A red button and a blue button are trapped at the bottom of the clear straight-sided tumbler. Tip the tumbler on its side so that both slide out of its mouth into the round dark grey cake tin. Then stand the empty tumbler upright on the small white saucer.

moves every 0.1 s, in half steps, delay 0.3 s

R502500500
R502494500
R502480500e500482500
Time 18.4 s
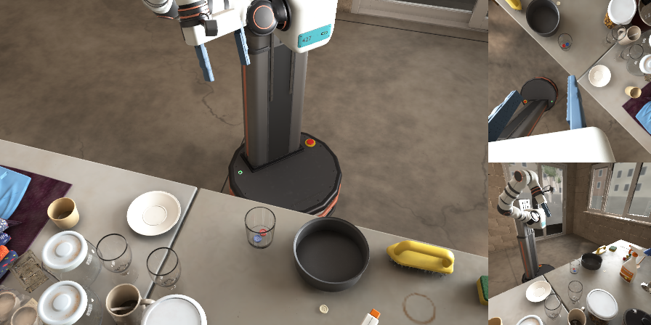C551 R476666449520590461427487433096e446658517

R504464500e500466498
R504452500e502454500
R504450500e504450502
R502454500e502458500
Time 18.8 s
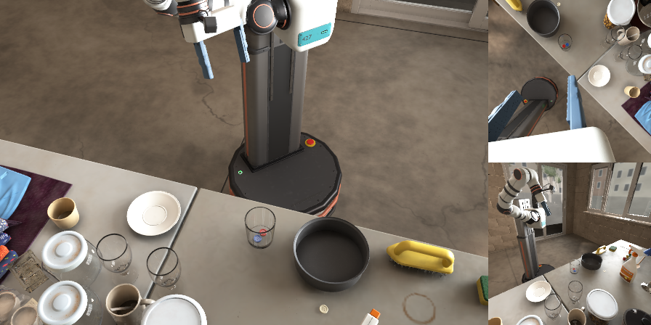C551 R476663449520590461427487433096e446656518

R502460500e498462498
R502464500e496466498
R504472500e493480493
hold
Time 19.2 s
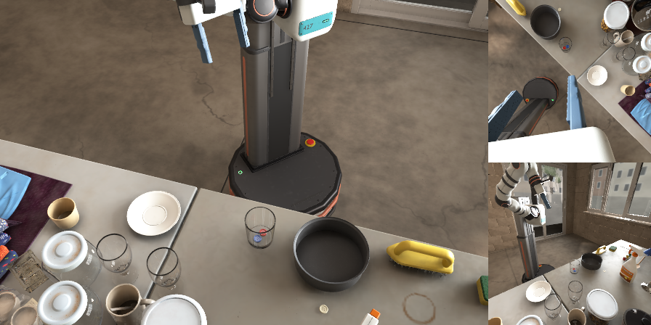C551 R476653449520590461427487433096e446645518

R502498500
hold
hold
hold
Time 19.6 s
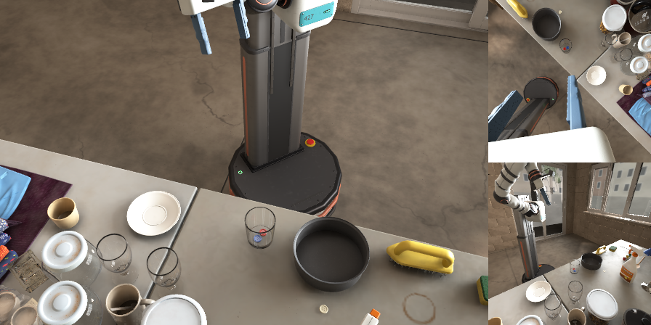C551 R476648449520590461427487433096e445640517

R504512480499500492500
R506528456495500484500
R510542437496500476500
R515552425499500470500
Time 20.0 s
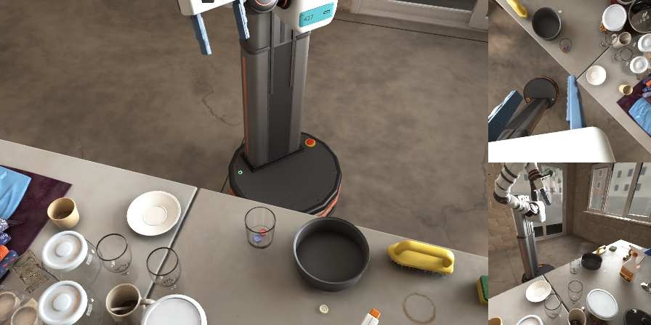C551 R476648449520590461427487433096e446640517

R517558423501502466500
R515562425501502466500
R511568427501504472500
R507572428498506478500
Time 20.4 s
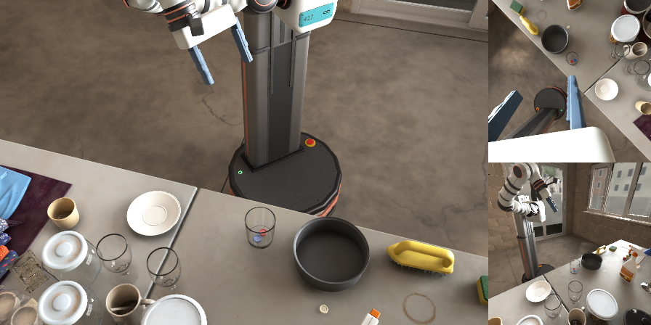C551 R478659434538583460426502433096e445650509

R506576434497506484500
R503580440499506488500
R499582444499506492500
R495584445499508492500
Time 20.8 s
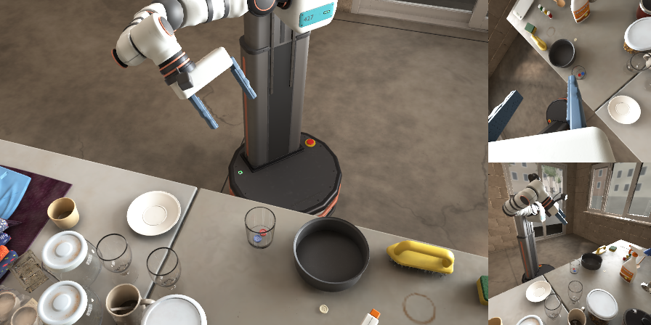C551 R480674418553574459426518435096e447658503

R495586445495512491500
R497588449491514491500
R503590462487516489500
R512592479483518486500
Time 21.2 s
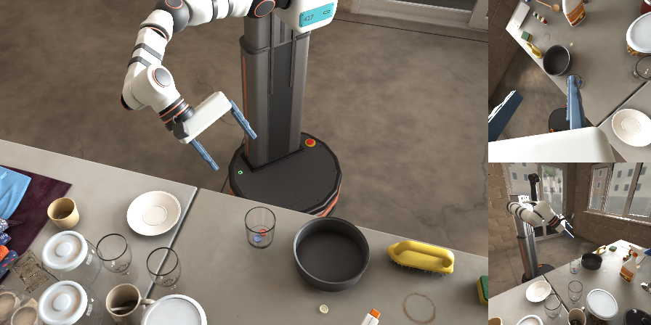C551 R480693406556570457424524439096e451655498

R516592499483524486500
R516590518483528488500
R517586532484530497500
R517582538489530505500
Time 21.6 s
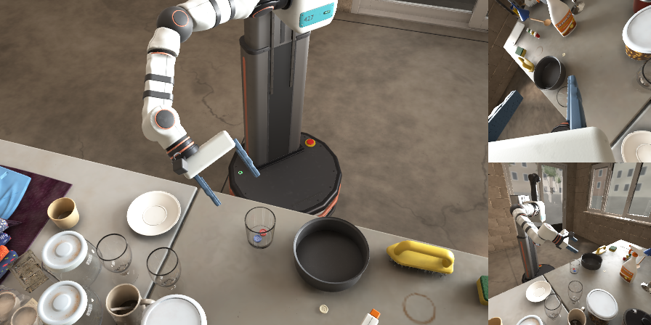C551 R481714398556560443419525447096e453660494

R519570538493530511500
R520562540495530516500
R522550542500530518500
R522544546506530519500
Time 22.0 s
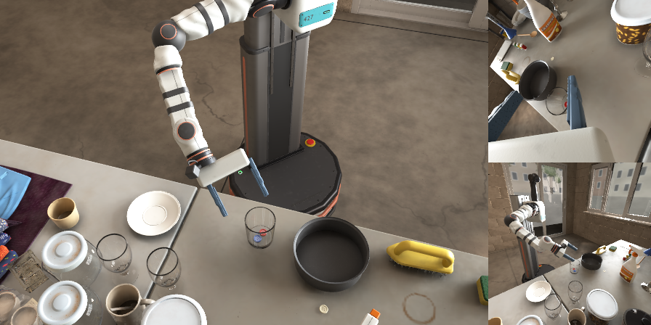C551 R483733404541554426409521465096e446676505

R520534548509528517500
R518524548511526515500
R514514541511520513500
R513506533509514509500
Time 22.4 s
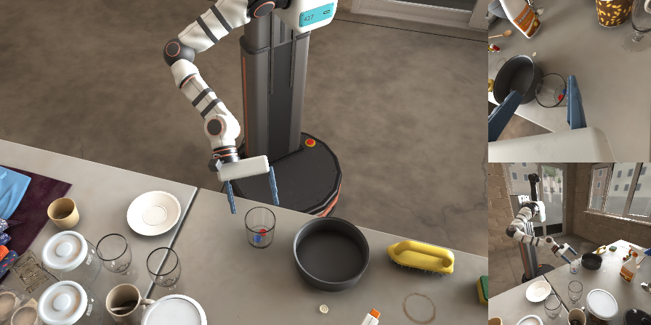C551 R488744414515558420401508487096e448698516

R508502519506510505500
hold
hold
hold
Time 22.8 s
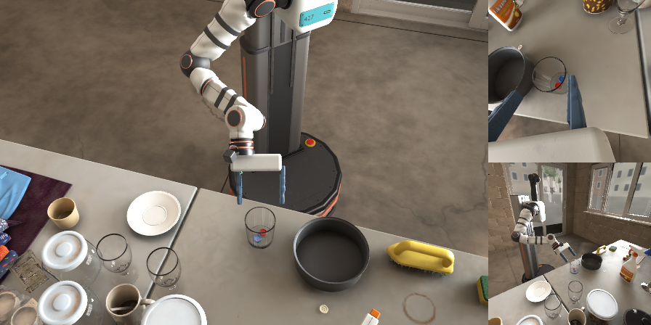C551 R491746422500563423400500500096e457712522

R499518488
R498538474502502500500
R501548462
R502552458502500500500
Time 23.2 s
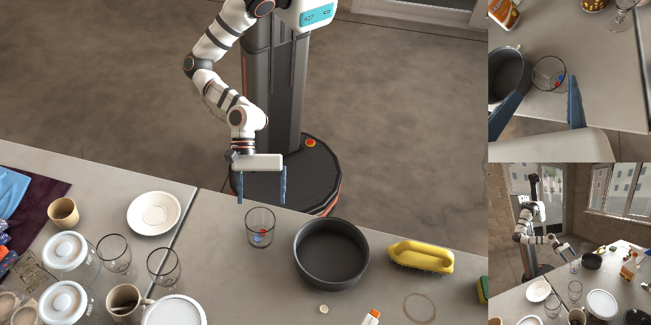C551 R491747422498564423400500502096e459714523

R501546464502500498500
R503532472
R508520481
R513512487
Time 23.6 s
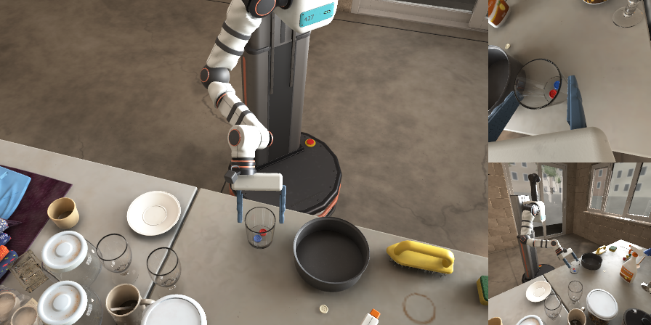C551 R490757414497565424400499503096e471722520

R509504493
R504500498
hold
R500500502500500500460
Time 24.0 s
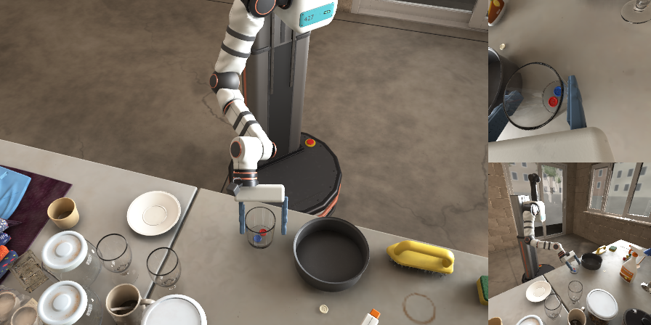C551 R492762409498566425400500503096e478725516

R500498500500500500460
R502498500500500500460
hold
R502500502500500502460
R502500502500500500490
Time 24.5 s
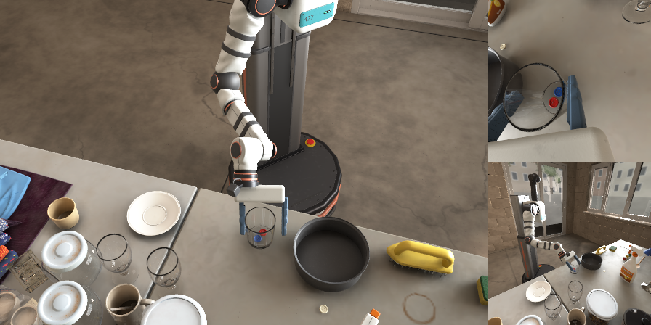C551 R492762409498566425400500503087e479725516

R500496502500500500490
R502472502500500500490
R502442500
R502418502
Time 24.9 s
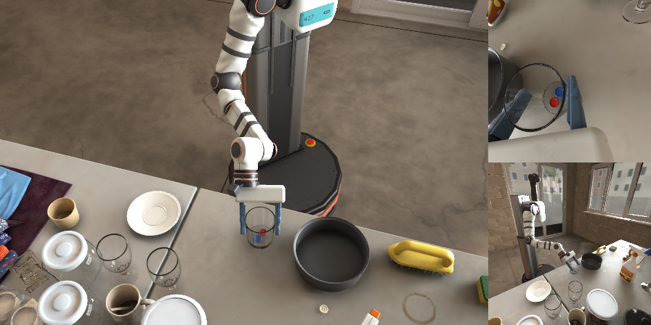C551 R492762409498566425400500503077e479725516

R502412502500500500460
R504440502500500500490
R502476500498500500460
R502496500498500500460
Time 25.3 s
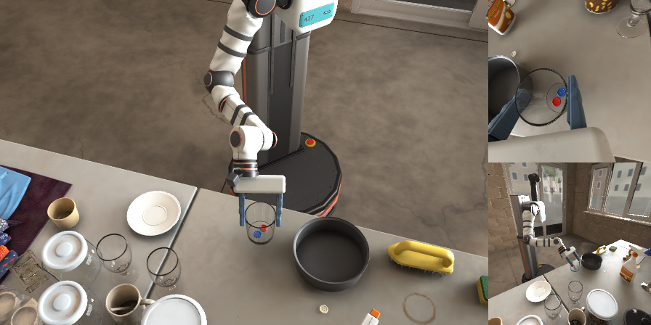C551 R492749409498566425400500503080e474722515

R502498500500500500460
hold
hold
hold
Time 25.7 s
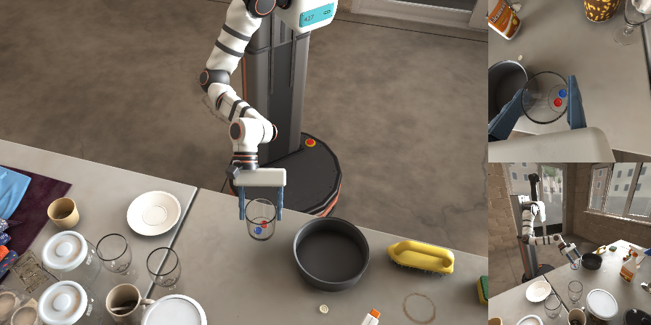C551 R492745409497566425400500503080e471720513

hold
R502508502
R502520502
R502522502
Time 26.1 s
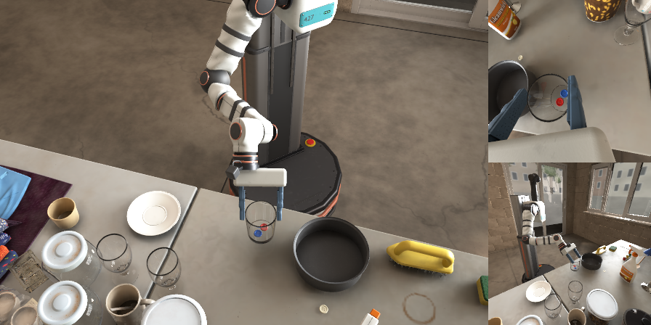C551 R492745409498566425400500503079e471720513

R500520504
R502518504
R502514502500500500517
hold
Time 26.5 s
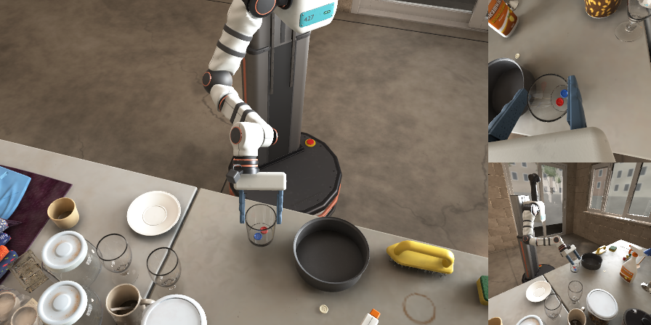C551 R492749409497566425400500503079e473721514

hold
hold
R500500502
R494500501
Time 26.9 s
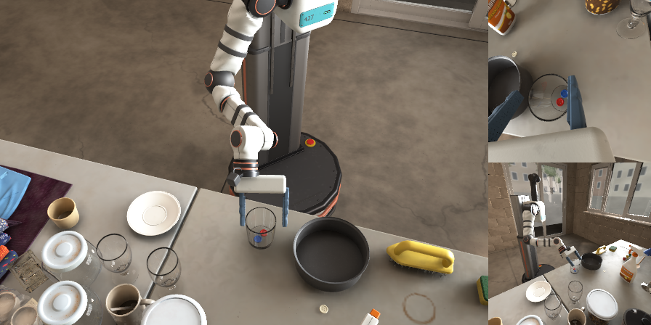C551 R492751409497566425400500503096e474722514

R490500503
hold
hold
hold
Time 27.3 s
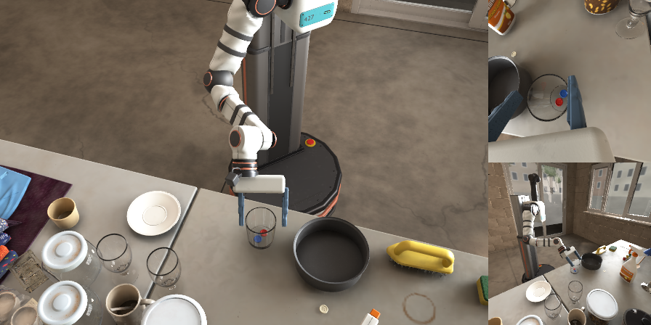C551 R492751409497566425400500503096e474722514

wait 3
R502498502
hold
hold
R502518502
R502538504500498500500
R504542504498496500500
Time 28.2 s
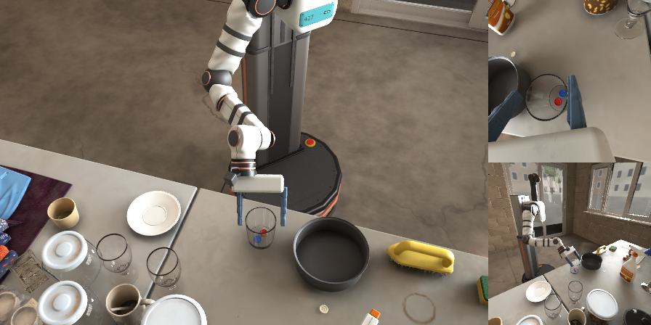C551 R491751409497566425400500503096e472721515

R504538502
R508528499
R513514493
R511506493
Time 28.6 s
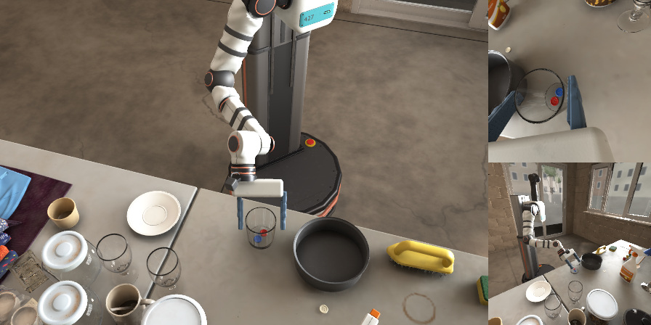C551 R491757409498566425400500502096e475723516

hold
hold
R502498502500500500460
R502498502500500500460
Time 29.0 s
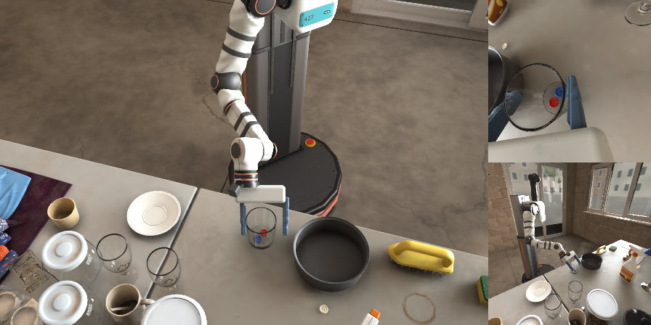C551 R493762408499565424400500502096e479725516

R502498500500500500460
R502498500500500500460
R502498500500500500490
R500498502500500500490
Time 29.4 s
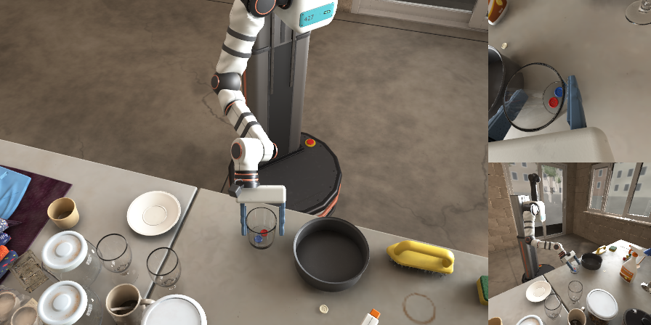C551 R493762408499566425400500502085e479725516

R500498502500500500490
hold
hold
hold
hold
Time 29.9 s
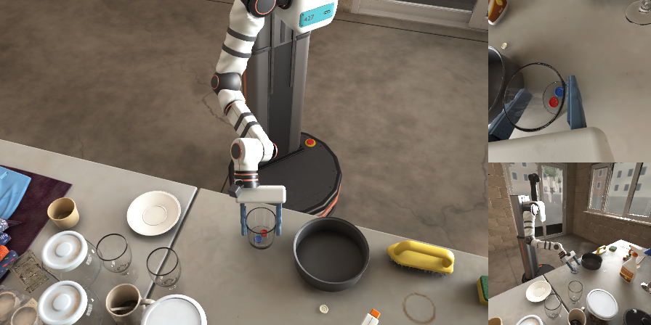C551 R493762408499566425400500501077e479725516

hold
hold
R502496502
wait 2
R502484502
R502468502
R502450502
R502436502
R502434502
R500444502
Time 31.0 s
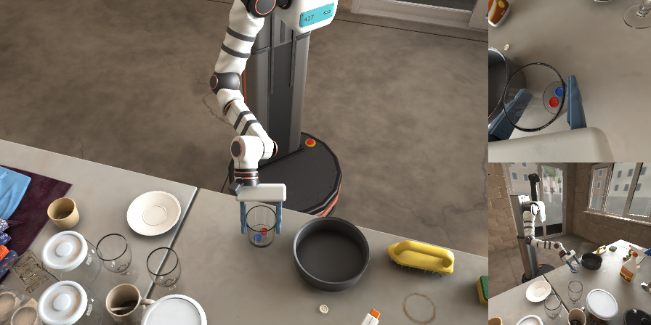C551 R493759408499566425400500501077e478724515

R502466500
R502488500
hold
hold
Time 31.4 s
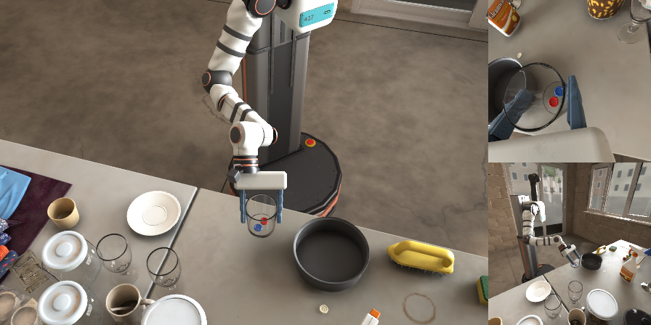C551 R493746408499566425400500501077e472720513

R515490487495498506500
R533480473489496513500
R554474461486496521500
R566472454484496525500
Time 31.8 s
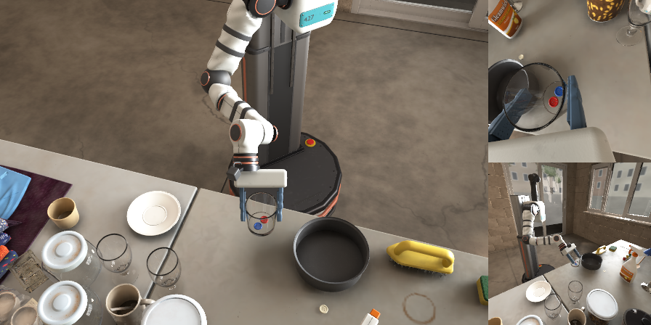C551 R493745408499566425400500502077e472720513

R573472452482494526500
R574474455481492528500
R576476459483492529500
R576478463483492529500
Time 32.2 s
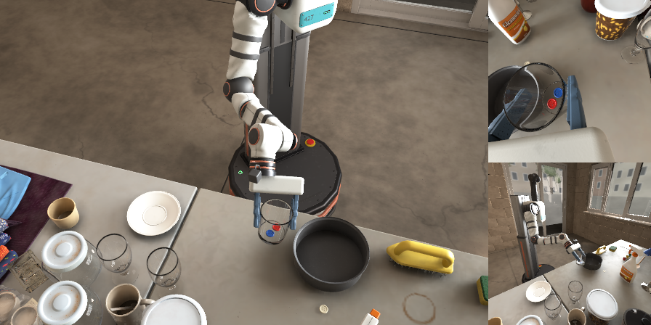C551 R501742401492559420401487500077e492725507

R571482466483490529500
R567486470485486529500
R563488474487484529500
R558490477487484529500
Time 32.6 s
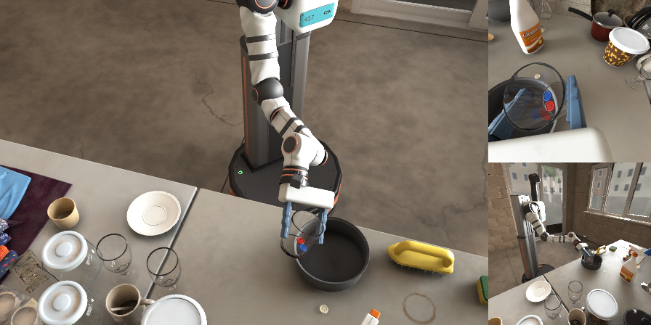C551 R519736389483544412407462499077e511722502

R554492481487484529500
R548494482487482529500
R541494486487482527500
R535494487487480527500
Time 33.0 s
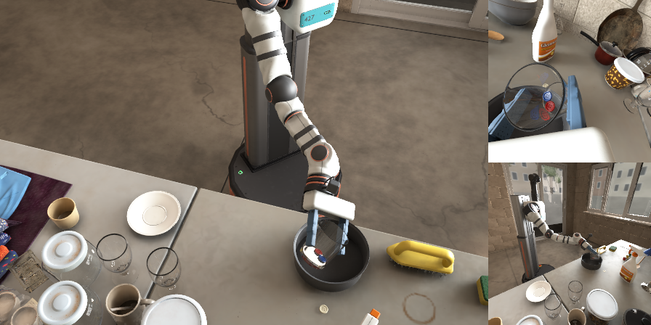C551 R531734383483532407417444496077e519717497

R531494489489480527500
R527494490489480527500
R523494492488478525500
R517494493488478525500
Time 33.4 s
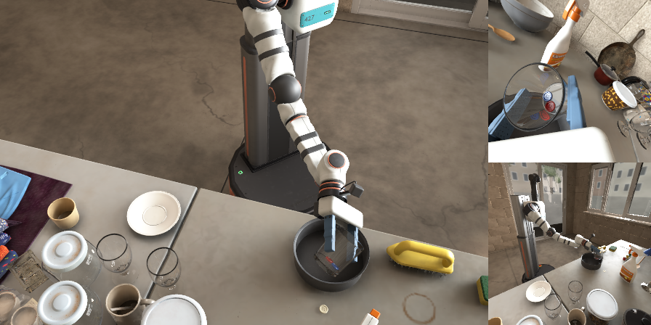C551 R542733379491518402434425493077e520712492

R512494495488478525500
R508494499487480527500
R504496500491486535500
R500498502492494543500
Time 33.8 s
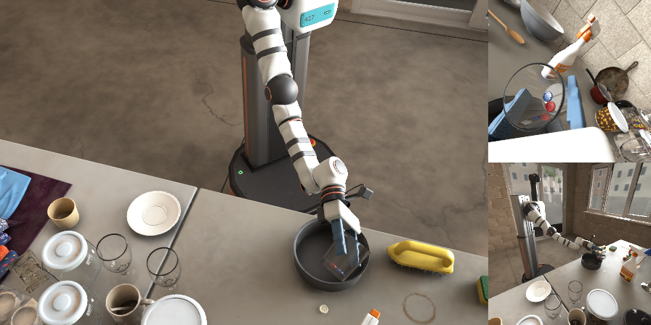C551 R548732377503509400452413491077e517709488

R498496502493498554500
R500494504492498562500
R500494504490498563500
R500496504490498563500
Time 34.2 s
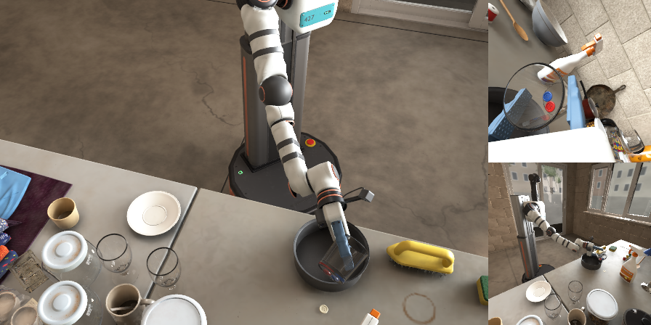C551 R549733376513504401478403494077e514708487

R500496504492498564500
R502498504492498562500
R502496504493500552500
R500496502495500538500
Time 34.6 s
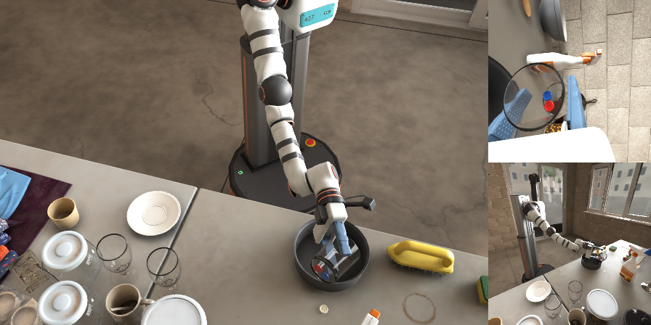C551 R549732376513504401526403500077e514709487

R500496504496500520500
R500496504
R502496504500500502500
hold
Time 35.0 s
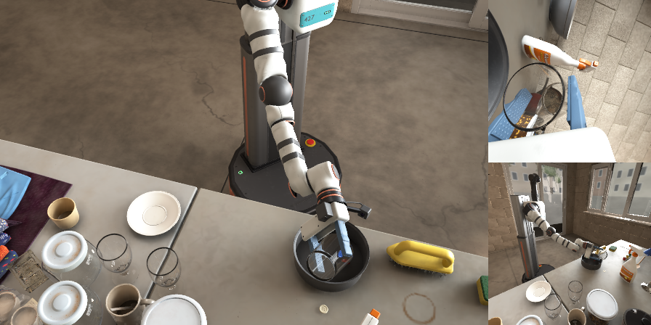C551 R549732376512504401561421504077e514708487

hold
hold
R500496504498500502500
hold
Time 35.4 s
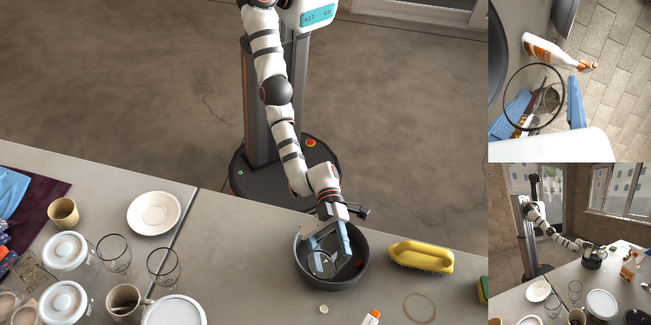C551 R549732376512504401563422504077e514709487

R502496502501500490500
R502496502503500472500
R502496504504502454500
R500494504506502438500
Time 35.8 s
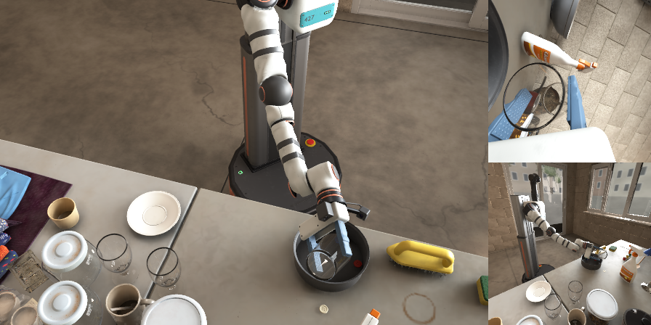C551 R549732376512504401563423505077e514709487

R500496504509502428500
R500496504509502424500
R500496504507502428500
R500496504506502438500
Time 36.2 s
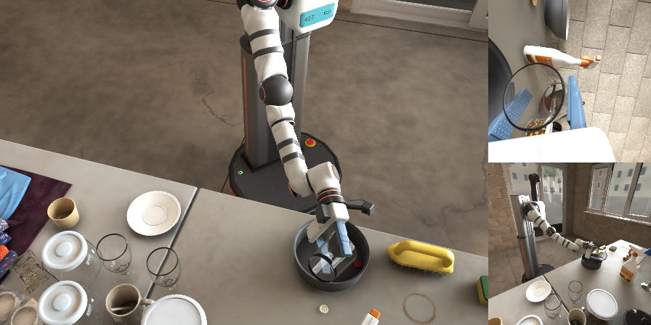C551 R549732376512504401533406501077e514708487

R497492506504506452500
R489490511501516466500
R480490516500524474500
R476492520500528476500
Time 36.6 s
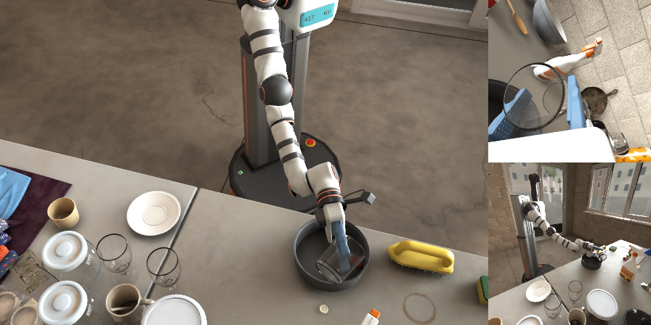C551 R549732376512504401479402494077e514708487

R474492520500526480500
R478494516499520484500
R485496513499514490500
R493494507498508496500
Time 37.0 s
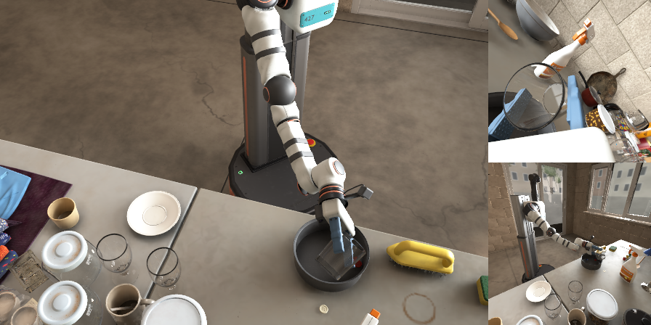C551 R545731378497504400456410498077e517711490

hold
R502496504
hold
R495496506500502496500
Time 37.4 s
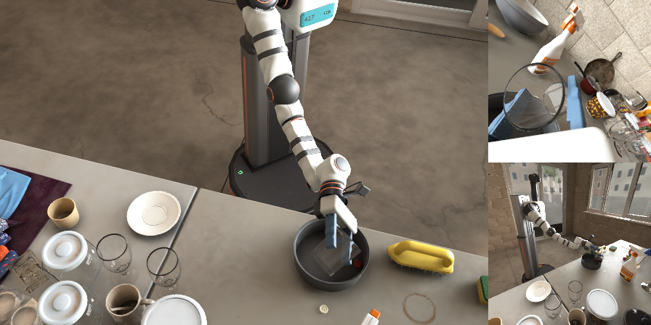C551 R541731380487505401449414503077e519712492

R485496511499510490500
R472496518497518484500
R462494525498526480500
R453496528498528478500
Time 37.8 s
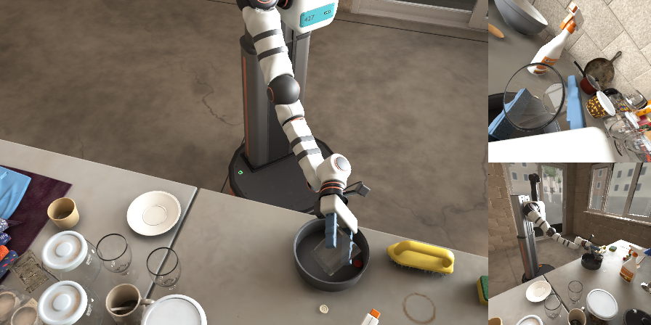C551 R541731380486505401448415503077e519712492

R449496527498530478500
R445500529496530478500
R441500531496530478500
R437502534496532478500
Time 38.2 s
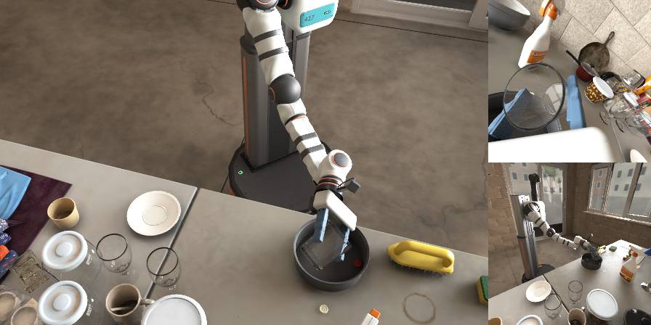C551 R534730384472507404439422512077e520715495

R432502536496532478500
R428504538496530478500
R426504537494530477500
R422506539494532479500
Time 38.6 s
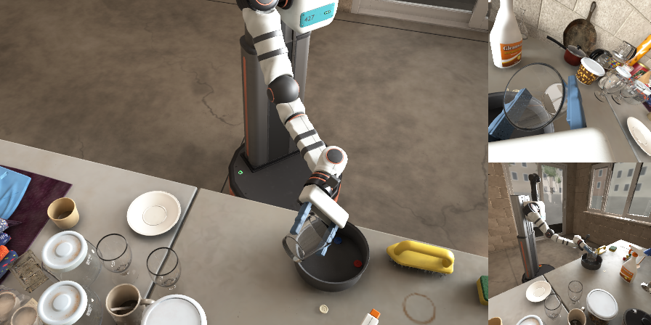C551 R522731389454512412430434527077e519717498

R418506539496532480500
R416508541496532480500
R414510544494532479500
R412510544494532479500
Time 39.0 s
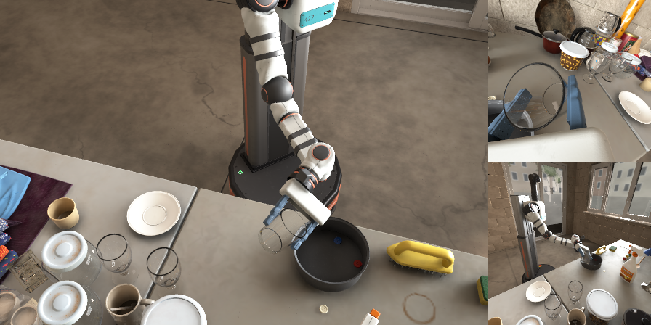C551 R504733398436521426429449548077e515720500

R409510546494532479500
R407512548494532479500
R405512548494532479500
R403514547494532479500
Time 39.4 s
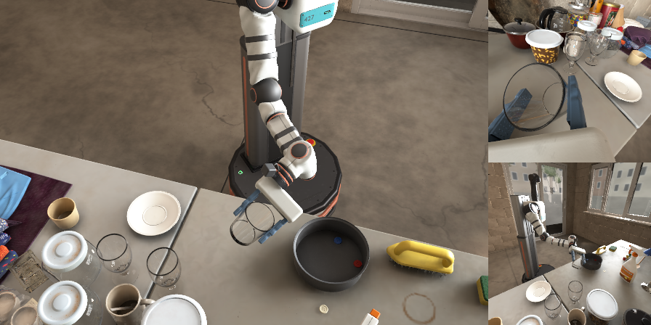C551 R485736407424531442435462565077e507723502

R403514549494532479500
R403514551492530479500
R403516551492530479500
R403516551492532481500
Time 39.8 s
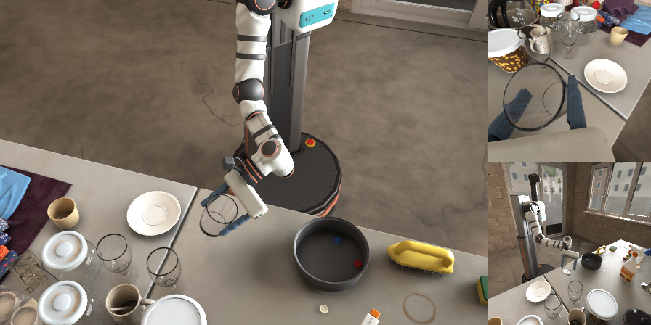C551 R464740416419542459446474580077e494723503

R407516552490532481500
R415516552490528481500
R425514549490526481500
R444512541489524485500
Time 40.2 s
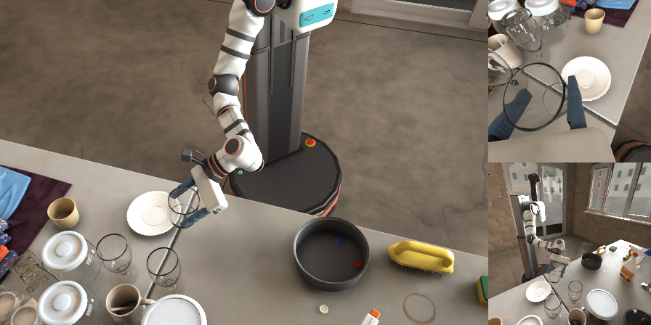C551 R442745427419554476463486592077e476719506

R467506531491518489500
R486502521495510493500
R497498510
hold
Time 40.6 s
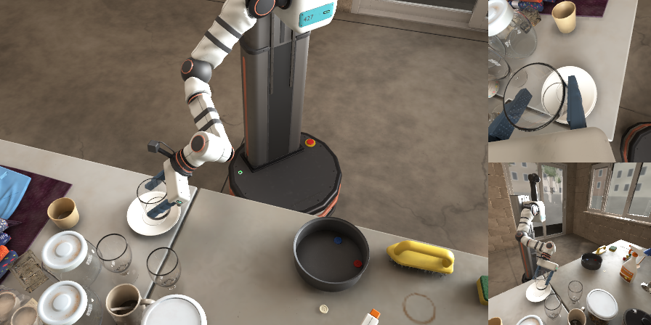C551 R426749437424564488482497598077e458708511

hold
R498516500
R496534502
R500540502
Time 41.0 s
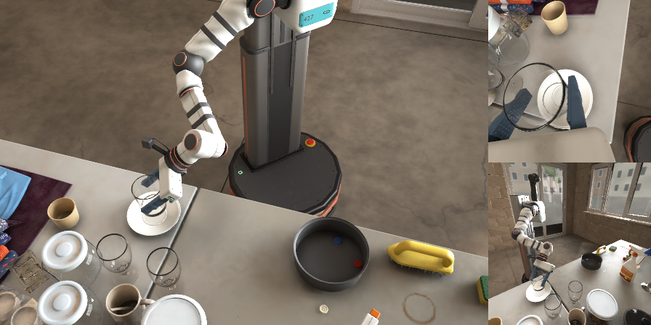C551 R424750440425566490486500599077e454704512

R502538500
R502528500
R504516502498500500500
hold
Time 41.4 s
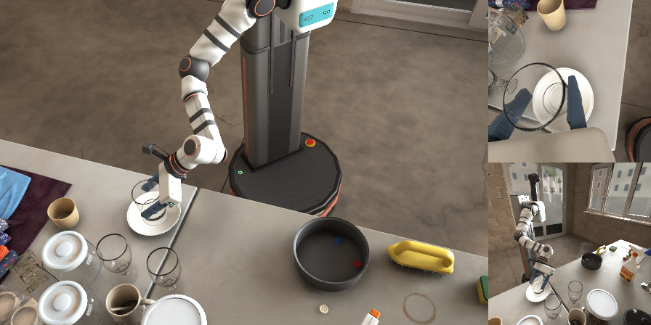C551 R423756440425566490486499599077e459709512

R502502502
hold
hold
R500502500502500500519
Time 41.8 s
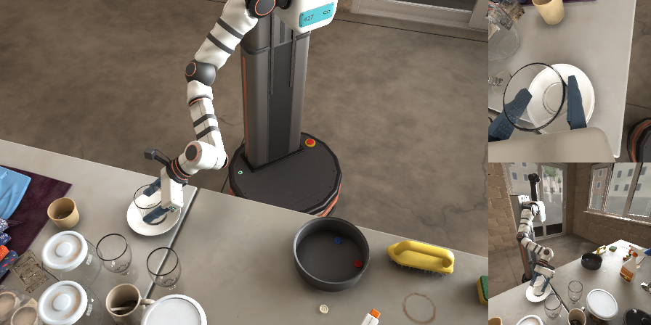C551 R423761440425565489486500599077e462712512

hold
hold
hold
hold
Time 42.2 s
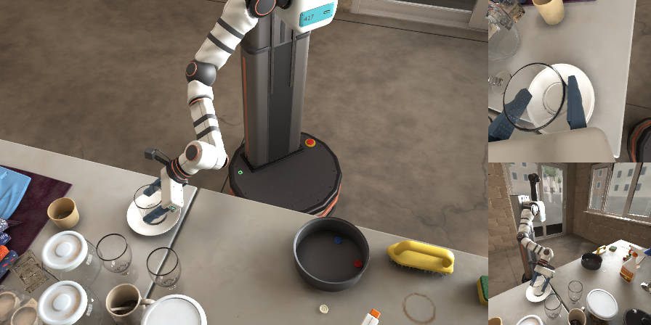C551 R423761440425565489486500599077e462713512

R504496502
R503492506
R505486512
R513478515
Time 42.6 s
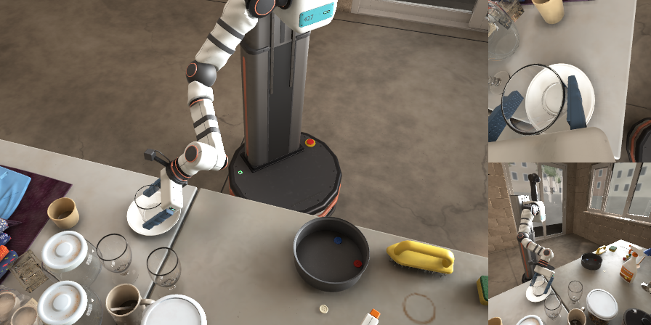C551 R423761440425565490486500599096e462713512

R523464510
R533450507
R543436508
R543434508
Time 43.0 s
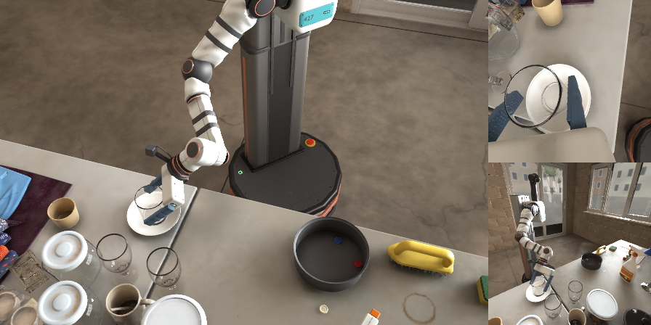C551 R424759441425565490486500599096e459710514

R539440508
R528456505
R512480503
hold
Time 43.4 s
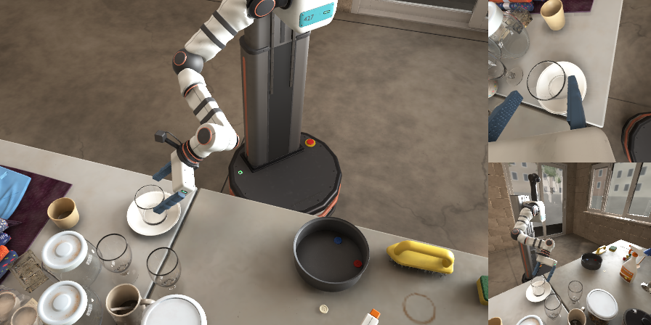C551 R431748443425565489485500599096e453703513

hold
R502498500
hold
R502498502
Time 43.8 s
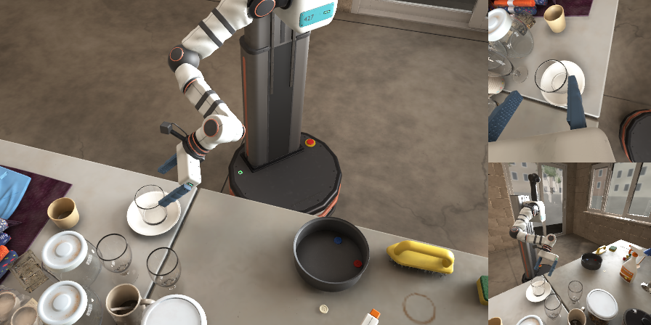C551 R436741443425565490486500599096e451700512

hold
hold
hold
hold
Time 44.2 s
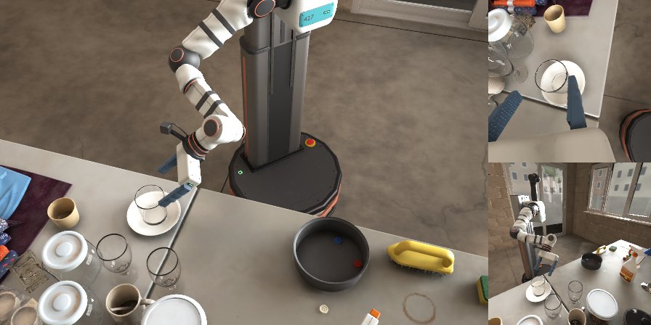C551 R436741443425565490486499599096e451700512

hold
hold
hold
hold
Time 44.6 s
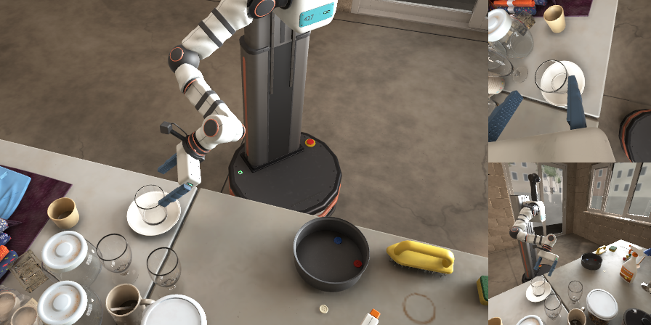C551 R436741444425565490486499599096e451700512

hold
hold
hold
hold
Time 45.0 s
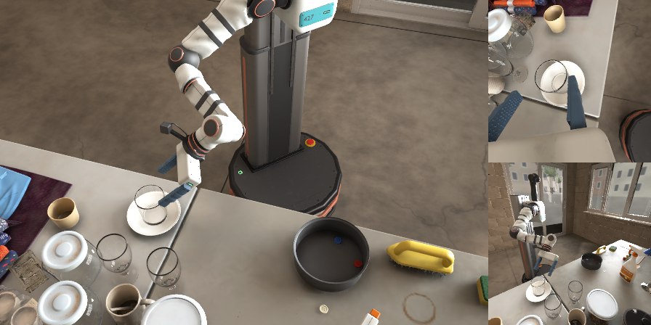C551 R436741443425565490486499599096e451700512

done
